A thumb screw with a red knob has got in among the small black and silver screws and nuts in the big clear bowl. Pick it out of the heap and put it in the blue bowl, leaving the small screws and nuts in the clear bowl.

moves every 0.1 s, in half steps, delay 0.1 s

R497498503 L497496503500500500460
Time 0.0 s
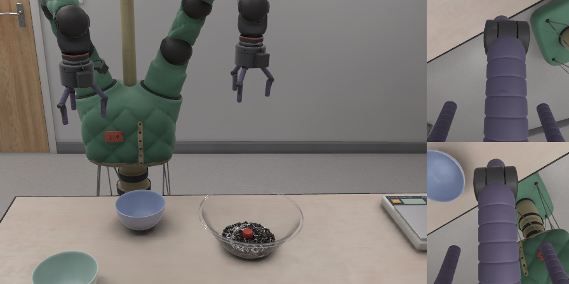C525 R418609513500600500400500492102e377522587 L528599540500600500400500492102e509514623

L497506492500500500460
L497520473500500500460
R499496501 L498542445500500500460
L500562419499500499460
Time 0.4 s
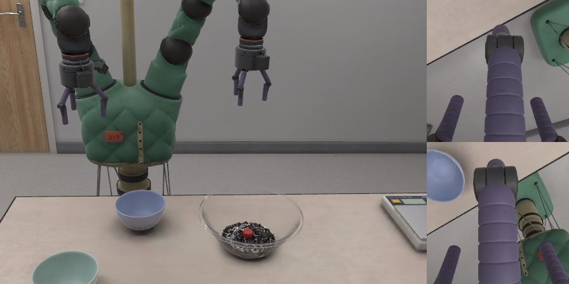C525 R418609513500600500400500492102e377522587 L528603536500600500400500492068e509517619

L500578401499500499478
L500586392
L500588390
L498588388
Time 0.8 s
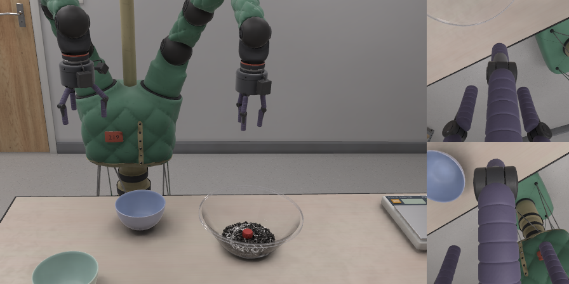C525 R418609513500600500400500492102e377522587 L529616519500600500400500492046e511528601

L498588388
L498590388
L500592390496500499500
L500598395
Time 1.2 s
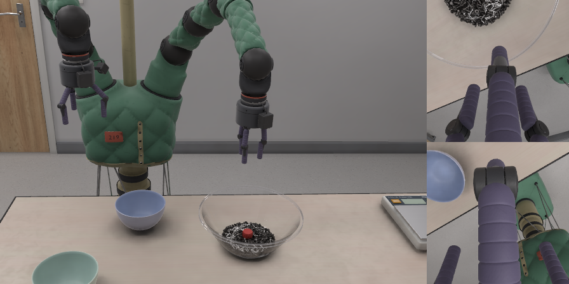C525 R418609513500600500400500492102e377522587 L529632500500600500400500492046e510546583

L499606408
L500614422
L500610446
L501596469
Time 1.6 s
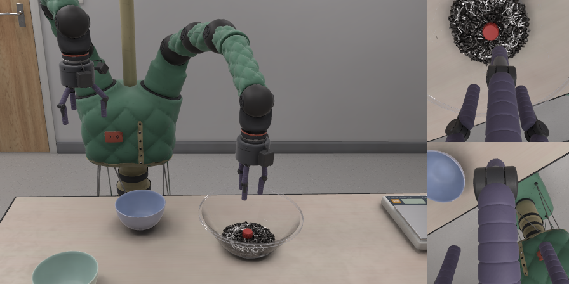C525 R418609513500600500400500492102e377522587 L529648487500600500400500492046e508564572

L501566487
L500534497
hold
hold
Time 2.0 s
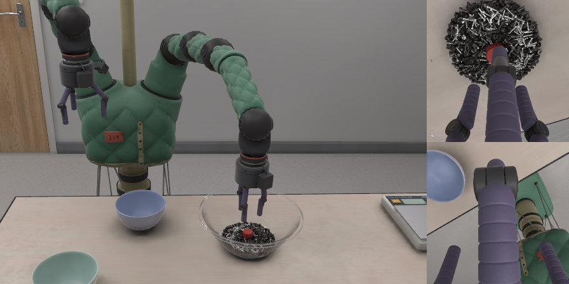C525 R418609513500600500400500492102e377522587 L529659484500600499400500492046e507577568

hold
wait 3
L496494504
L497492506
L497492506
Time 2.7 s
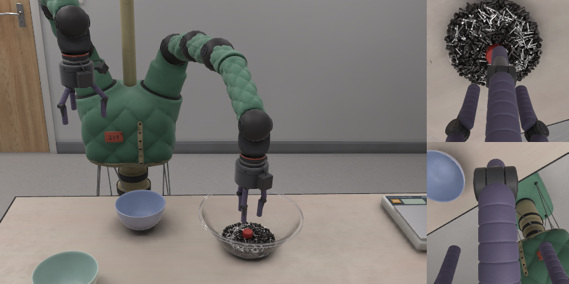C525 R418609513500600500400500492102e377522587 L529659484500600499400500492046e507577568

L497492506
hold
hold
hold
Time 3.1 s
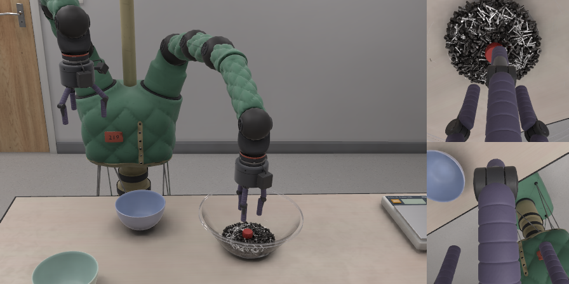C525 R418609513500600500400500492102e377522587 L529659485500600499400500492046e507575568

L497500503
L499516501
L499536499
L499556499
L497568500
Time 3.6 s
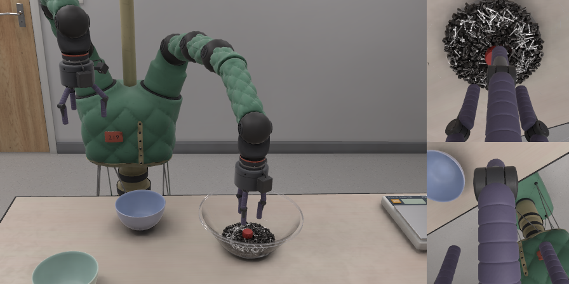C525 R418609513500600500400500492102e377522587 L529663484500600499400500492046e507578568

L499560501
L500546503
L500526503
hold
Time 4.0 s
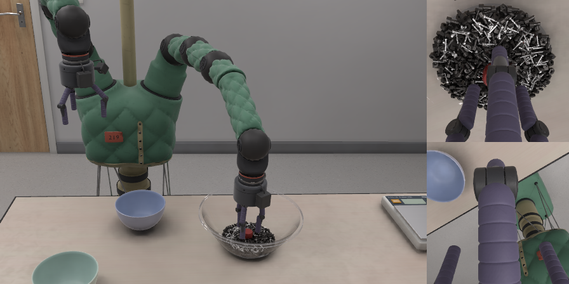C525 R418609513500600500400500492102e377522587 L529673484500600499400500492046e506586566

hold
L497496503499498499486
hold
hold
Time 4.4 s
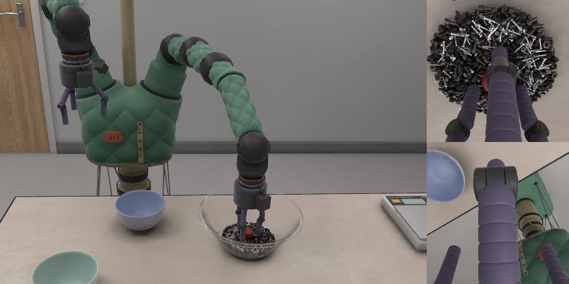C525 R418609513500600500400500492102e377522587 L529674484501600498400500491046e506587566

hold
hold
hold
hold
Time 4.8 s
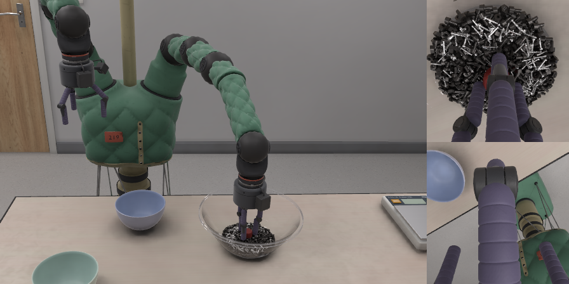C525 R418609513500600500400500492102e377522587 L529674484501600498400501491032e506587566

hold
hold
hold
hold
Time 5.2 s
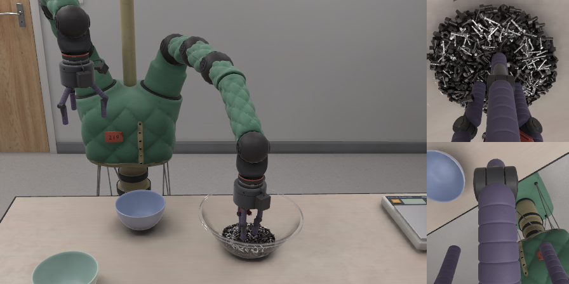C525 R418609513500600500400500492102e377522587 L529674484501600498400500491032e506587566

hold
L497496503500500500478
hold
hold
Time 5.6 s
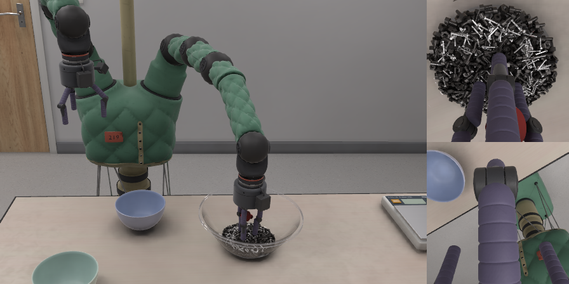C525 R418609513500600500400500492102e377522587 L529674484501600498400500491032e506587566

L499494504
hold
hold
L497488503
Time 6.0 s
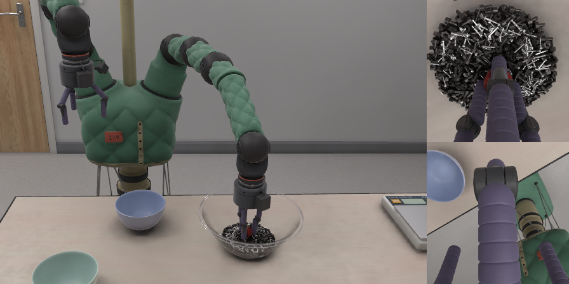C525 R418609513500600500400500492102e377522587 L529674484501600498400500491025e506587566

L497474503
L497454503
L497432506
L496412507
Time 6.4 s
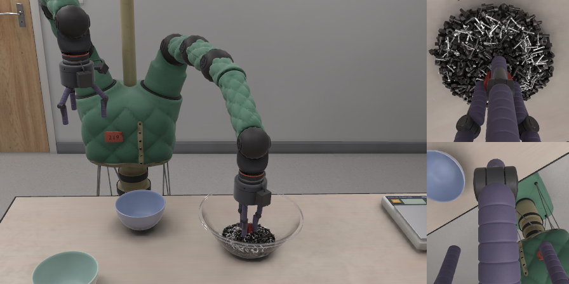C525 R418609513500600500400500492102e377522587 L529668484501600498400500491025e506582567

L496396507
L495398509
L495414509
L496440507
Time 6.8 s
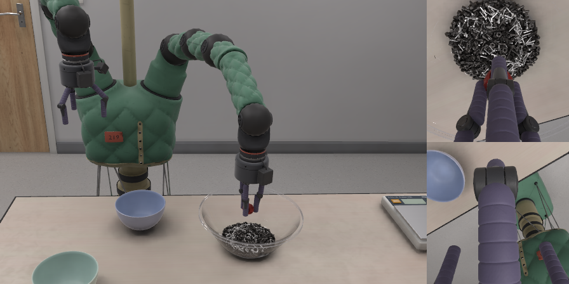C525 R418609513500600500400500492102e377522587 L529654484501600498400501491025e507574568

L497466506
hold
hold
hold
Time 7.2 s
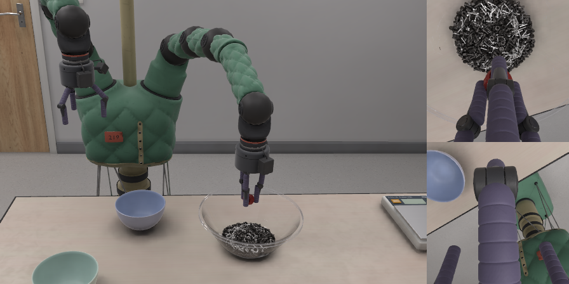C525 R418609513500600500400500492102e377522587 L529649485500600498400500491025e506570569

hold
hold
hold
hold
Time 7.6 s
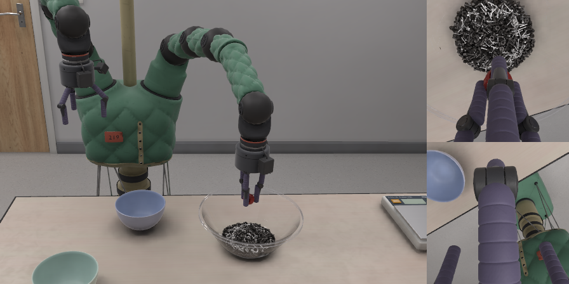C525 R418609513500600500400500492102e377522587 L529649485500600498400500491025e506570569

hold
hold
hold
hold
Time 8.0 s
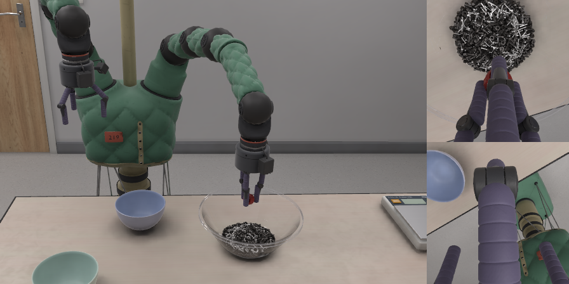C525 R418609513500600500400500492102e377522587 L529649485501600498400500491025e506570569

hold
hold
hold
hold
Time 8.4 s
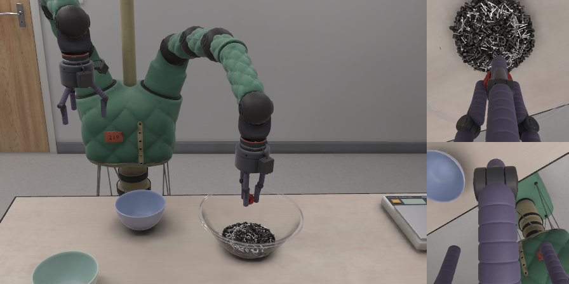C525 R418609513500600500400500492102e377522587 L529649485501600498400500491025e506570569

hold
hold
hold
hold
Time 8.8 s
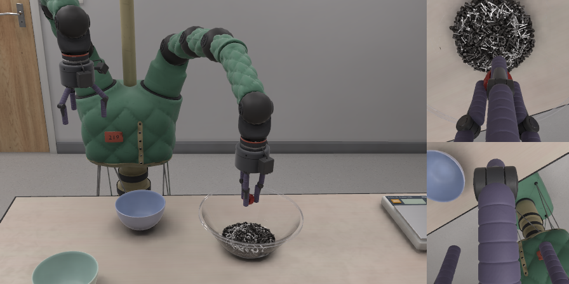C525 R418609513500600500400500492102e377522587 L529649485501600498400500491025e506570569

hold
hold
hold
hold
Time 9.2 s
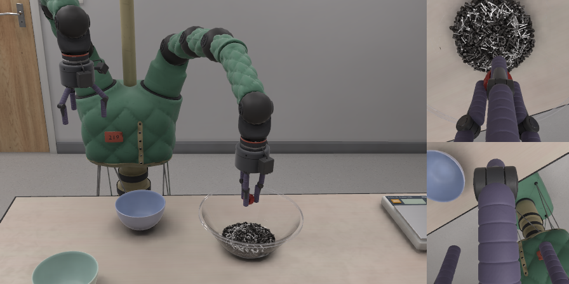C525 R418609513500600500400500492102e377522587 L529649485501600498400500491025e506570569

hold
hold
hold
hold
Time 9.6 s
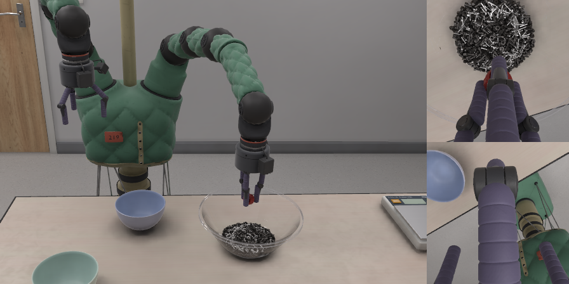C525 R418609513500600500400500492102e377522587 L529649485501600498400500491025e506570569

hold
hold
hold
hold
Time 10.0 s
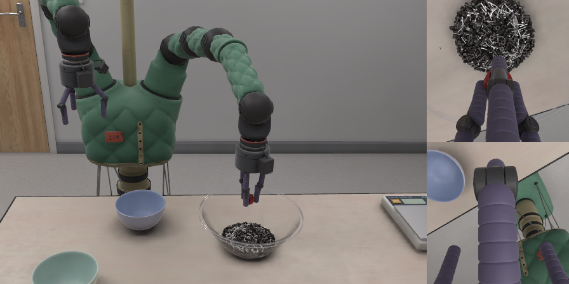C525 R418609513500600500400500492102e377522587 L529649485501600498400500491025e506570569

hold
hold
hold
hold
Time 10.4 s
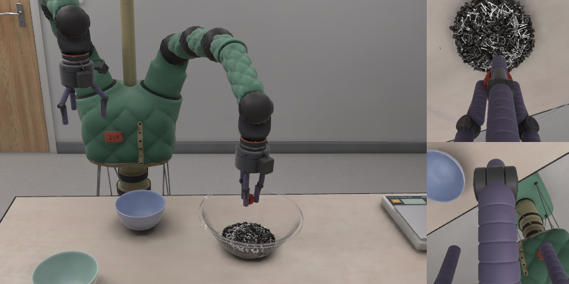C525 R418609513500600500400500492102e377522587 L529649485501600498400500491025e506570569

hold
hold
hold
hold
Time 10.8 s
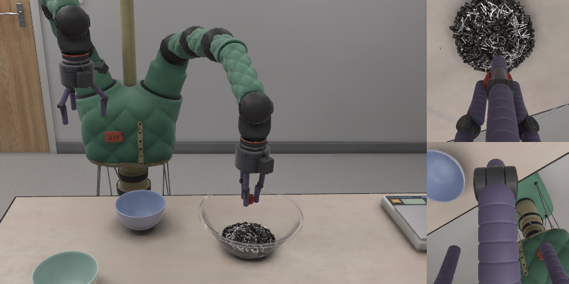C525 R418609513500600500400500492102e377522587 L529649485501600498400500491025e506570569

hold
hold
hold
hold
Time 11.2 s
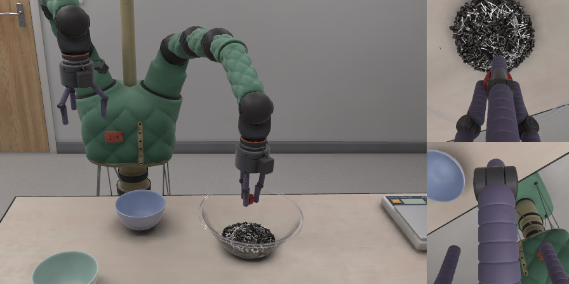C525 R418609513500600500400500492102e377522587 L529649485501600498400500491025e506570569

hold
hold
hold
hold
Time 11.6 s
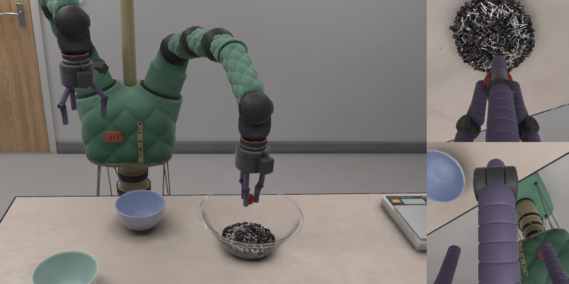C525 R418609513500600500400500492102e377522587 L529649485501600498400500491025e506570569

hold
hold
hold
hold
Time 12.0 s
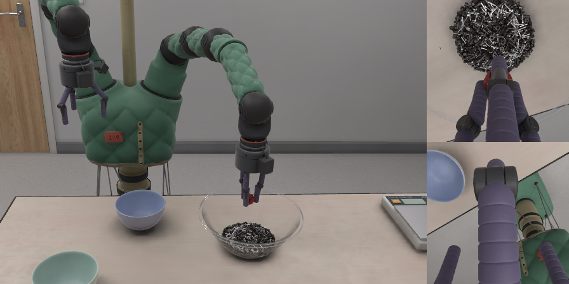C525 R418609513500600500400500492102e377522587 L529649485501600498400500491025e506570569

hold
hold
hold
hold
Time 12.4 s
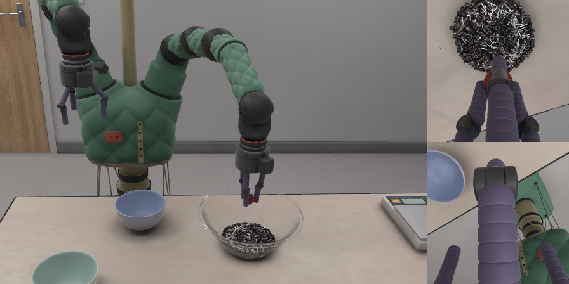C525 R418609513500600500400500492102e377522587 L529649485501600498400500491025e506570569

hold
hold
hold
hold
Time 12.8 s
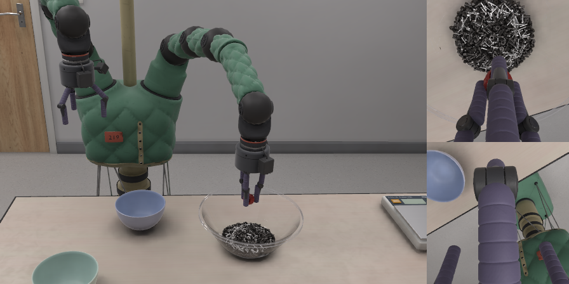C525 R418609513500600500400500492102e377522587 L529649485501600498400500491025e506570569

hold
hold
hold
hold
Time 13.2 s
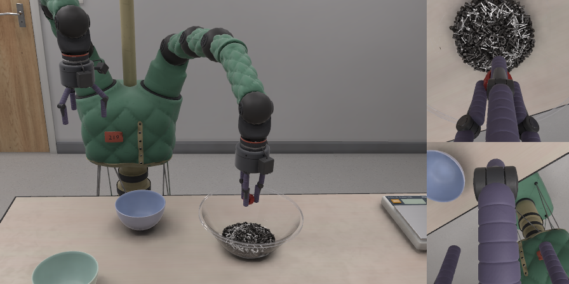C525 R418609513500600500400500492102e377522587 L529649485501600498400500491025e506570569

hold
hold
hold
hold
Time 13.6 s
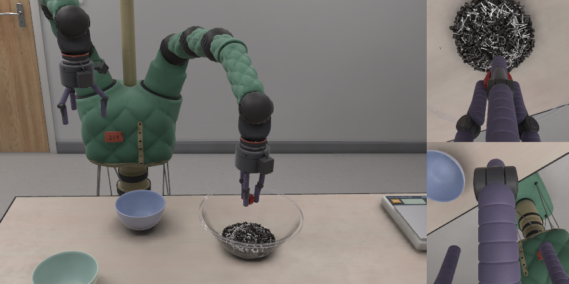C525 R418609513500600500400500492102e377522587 L529649485501600498400500491025e506570569

hold
hold
hold
hold
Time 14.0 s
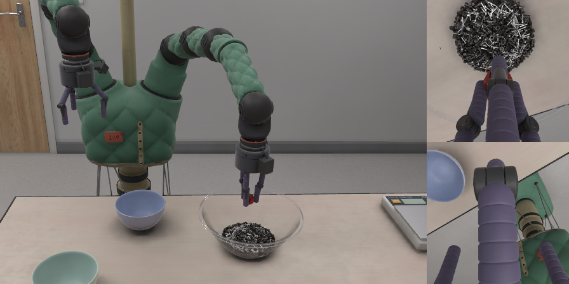C525 R418609513500600500400500492102e377522587 L529649485501600498400500491025e506570569

hold
hold
hold
hold
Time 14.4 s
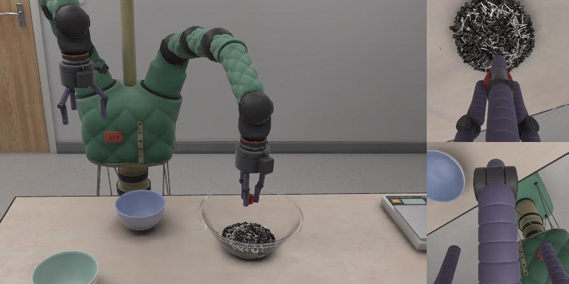C525 R418609513500600500400500492102e377522587 L529649485501600498400500491025e506570569

hold
hold
hold
hold
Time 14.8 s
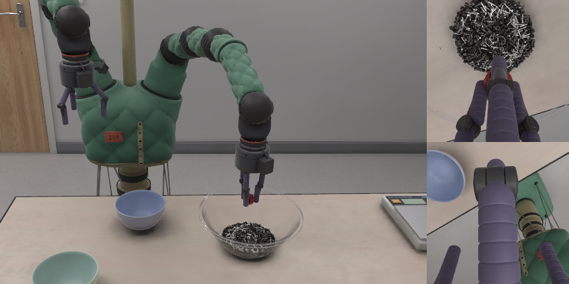C525 R418609513500600500400500492102e377522587 L529649485501600498400500491025e506570569

hold
hold
hold
hold
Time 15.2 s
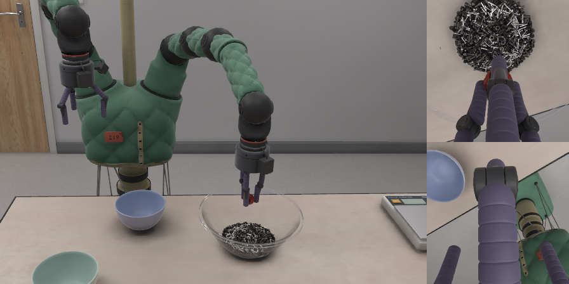C525 R418609513500600500400500492102e377522587 L529649485501600498400500491025e506570569

hold
hold
hold
hold
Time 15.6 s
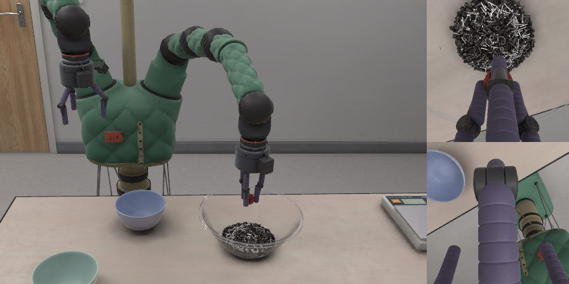C525 R418609513500600500400500492102e377522587 L529649485501600498400500491025e506570569

hold
hold
hold
hold
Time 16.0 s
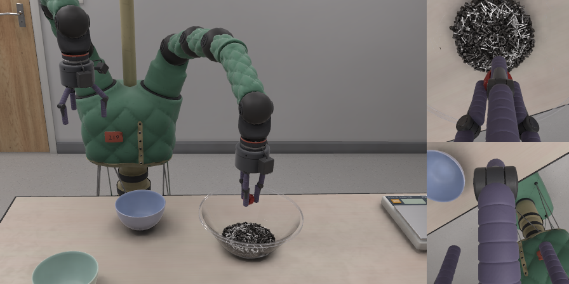C525 R418609513500600500400500492102e377522587 L529649485501600498400500491025e506570569

hold
hold
hold
hold
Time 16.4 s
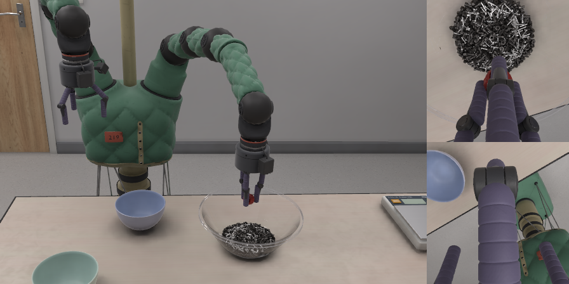C525 R418609513500600500400500492102e377522587 L529649485501600498400500491025e506570569

hold
hold
hold
hold
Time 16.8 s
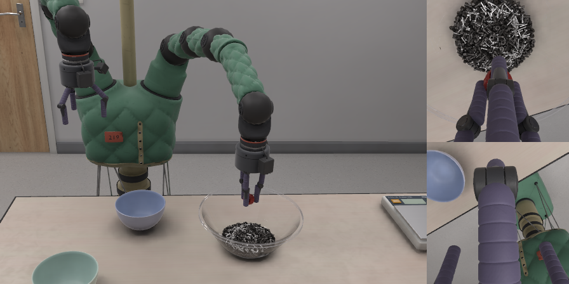C525 R418609513500600500400500492102e377522587 L529649485501600498400500491025e506570569

hold
hold
hold
hold
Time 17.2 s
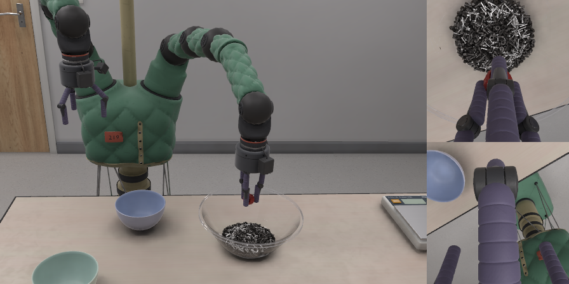C525 R418609513500600500400500492102e377522587 L529649485501600498400500491025e506570569

hold
hold
R477498501 L479496508
R459498498 L455496514
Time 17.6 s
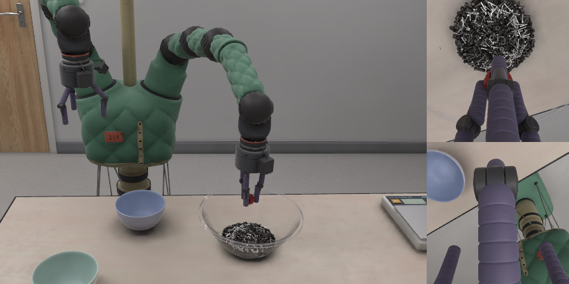C525 R418609513500600500400500492102e377522587 L529649485500600498400500491025e506570569

R443498497 L423496522
R440496497 L397496531
R456498501 L380498535
L373500536501500501500
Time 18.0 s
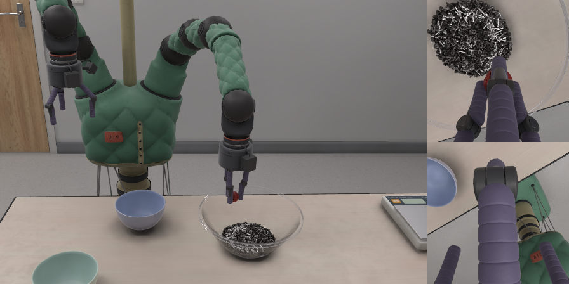C525 R409609512500600500400500492102e372521588 L514649489501600498400501491025e503559573

L372502538
L372504538
R499496501 L372506538501500501500
L372508538
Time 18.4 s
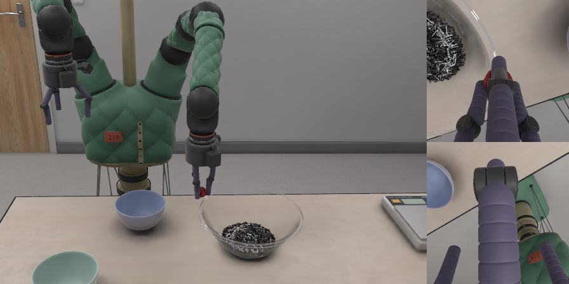C525 R408609512500600500400500492102e372521588 L493650495501600499400500491025e495551575

L373514536
L374520535501500501500
L377528535
L384532533
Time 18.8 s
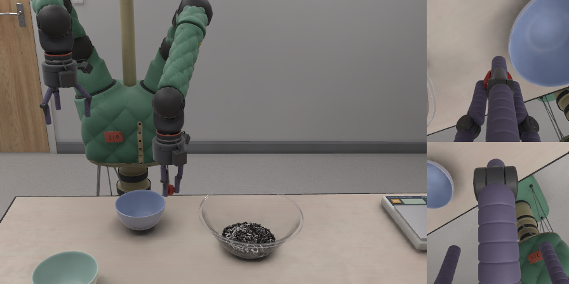C525 R408609512500600500400500492102e372521588 L474653499500600499400500491025e489548575

L402532528
L426526522
L455516514
hold
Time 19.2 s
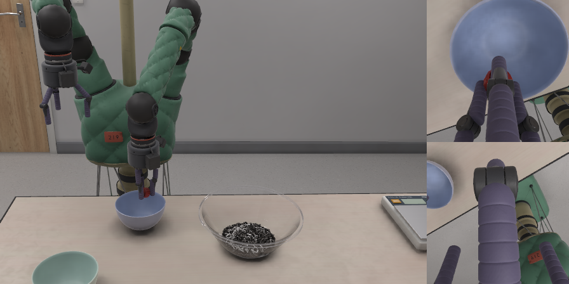C525 R408609512500600500400500492102e372521588 L458659504500600500400500491025e480549574

L493500505
hold
hold
hold
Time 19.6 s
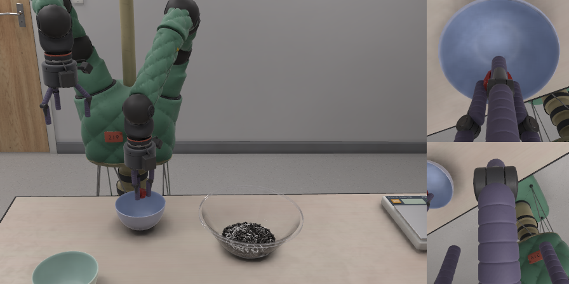C525 R408609512500600500400500492102e372521588 L457659504500600500400500491025e480549574

hold
hold
R502494504 L503498500
hold
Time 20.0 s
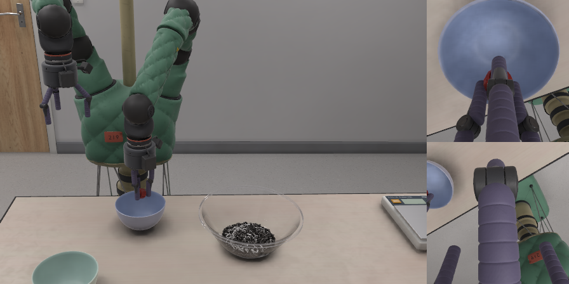C525 R408609512500600500400500492102e372521588 L457659504500600500400500491025e480549574

hold
hold
hold
hold
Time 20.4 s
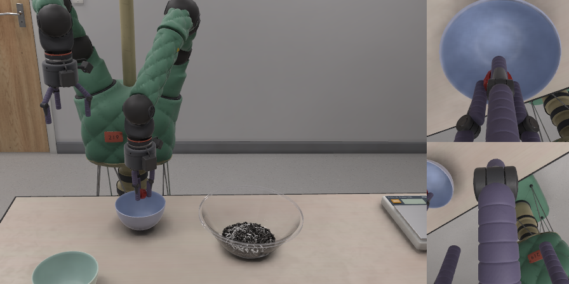C525 R408608512500600500400500492102e372521588 L457659504500600500400500491025e480549574

hold
hold
hold
hold
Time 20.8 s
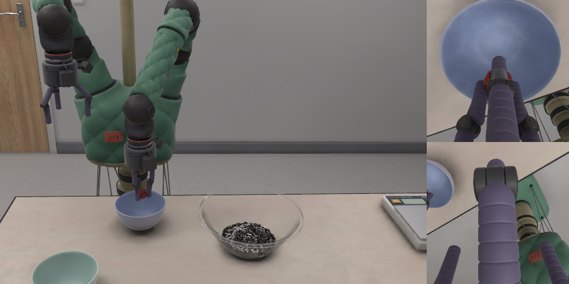C525 R408608512500600500400500492102e372521588 L457659504500600500400500491025e480549574

hold
L499512501
L499530501
L496556502
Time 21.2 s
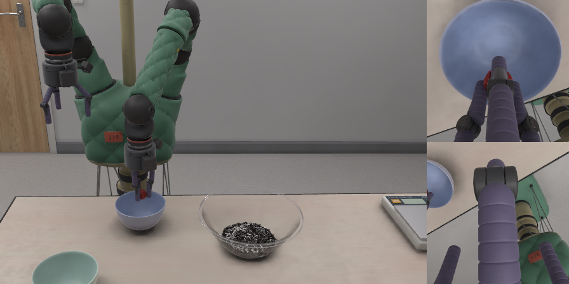C525 R408608513500600500400500492102e372521588 L457661504500600500400500491025e479551573

L496572502
L496574502
L497566503
L499548501
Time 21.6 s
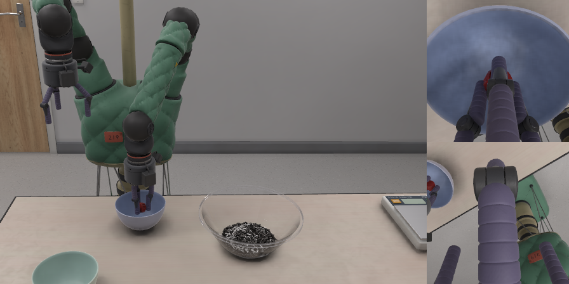C525 R408608512500600500400500492102e372521588 L457672504500600500400500491025e479556570

L500536503
hold
L501508501
hold
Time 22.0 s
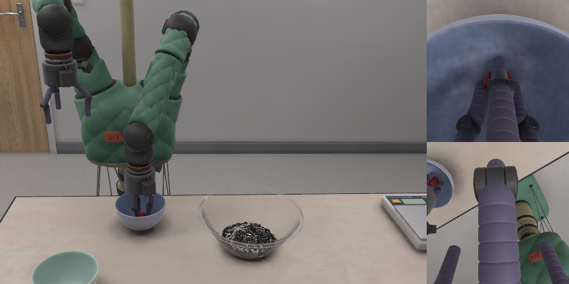C525 R408608512500600500400500492102e372521589 L457678504500600500400500491025e478561568

hold
hold
hold
hold
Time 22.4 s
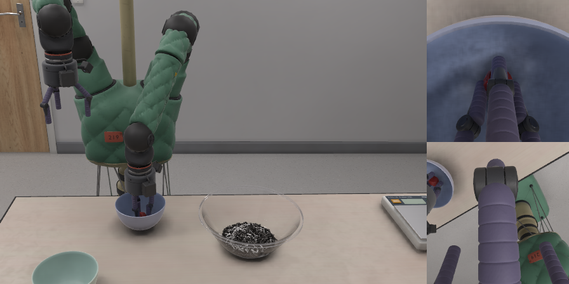C525 R408608512500600500400500492102e372521588 L457679504500600500400500491025e478562568

L499498501500498500517
hold
hold
hold
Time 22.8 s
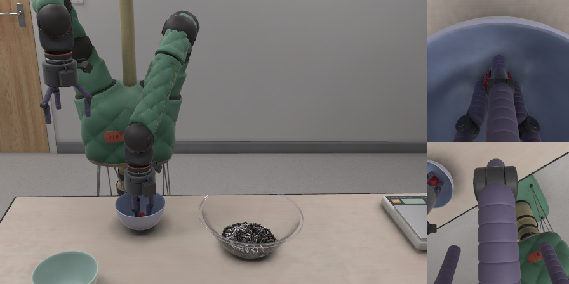C525 R408608512500600500400500492102e372521588 L456679504500600500400500490031e478562568

L500496503
hold
L500492503
L500476503
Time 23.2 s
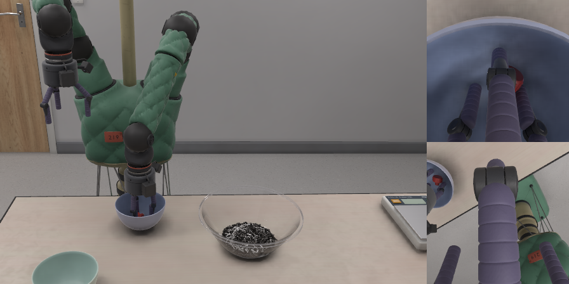C525 R408608512500600500400500492102e372521588 L456679504500600500400500490042e478562568

L501456501
L501432501
L499414501
L499396501
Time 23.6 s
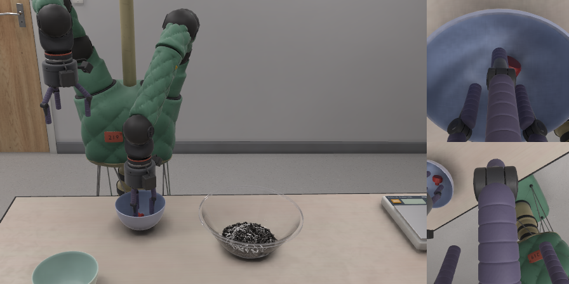C525 R408608512500600500400500492102e372521588 L457672504500600500400500490042e479558570

L499390501
L501402501
L500426503
L500454503
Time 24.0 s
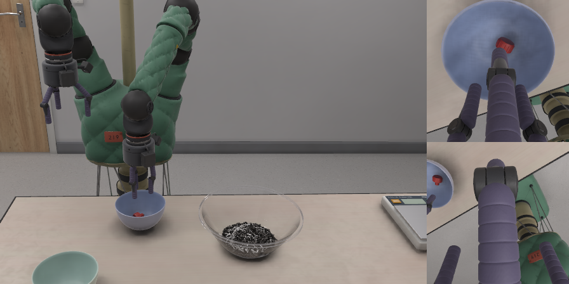C525 R408608513500600500400500492102e372521588 L457654504500600499400500490042e479546575

hold
hold
hold
hold
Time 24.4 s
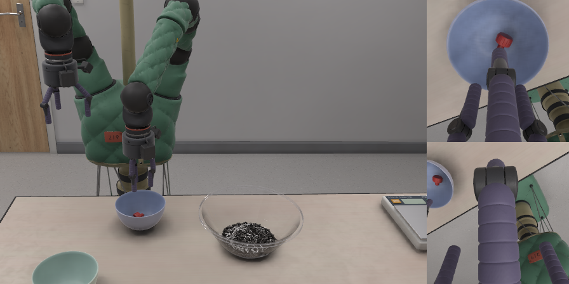C525 R408608512500600500400500492102e372521588 L456651504500600500400500490042e479545576

hold
hold
hold
hold
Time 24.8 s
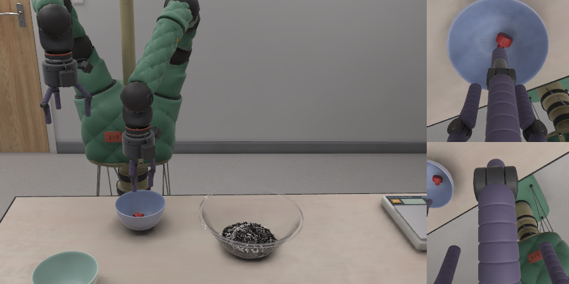C525 R408608512500600500400500492102e372521588 L457651504500600500400500490042e479545576

hold
hold
hold
hold
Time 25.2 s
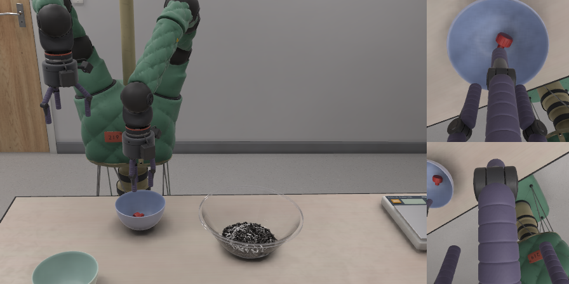C525 R408608512500600500400500492102e372521588 L457651504500600500400500490042e479545576

hold
hold
hold
hold
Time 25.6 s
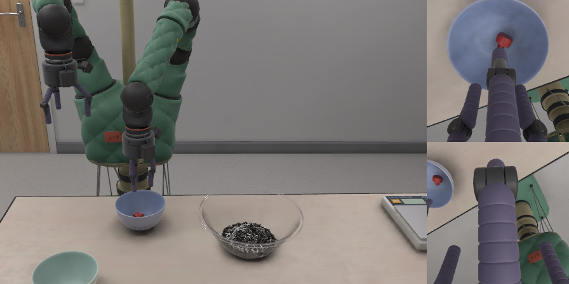C525 R408608512500600500400500492102e372521588 L457651504500600500400500490042e479545576

hold
hold
hold
hold
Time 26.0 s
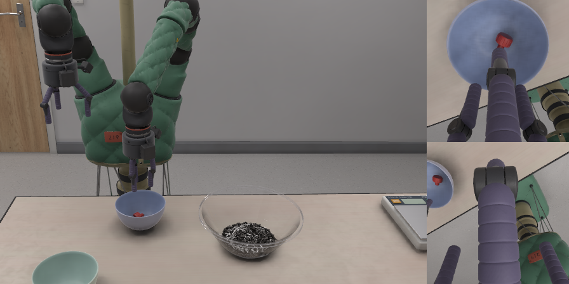C525 R408608512500600500400500492102e372521588 L457651504500600500400500490042e479545576

hold
hold
hold
hold
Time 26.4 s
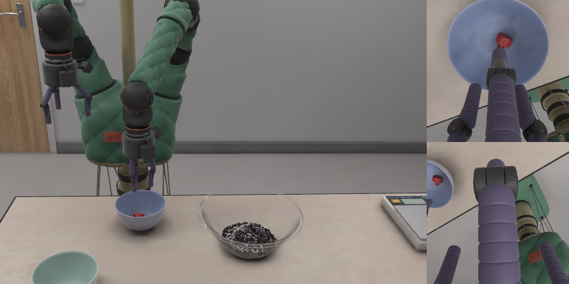C525 R408608512500600500400500492102e372521588 L457651504500600500400500490042e479545576

done
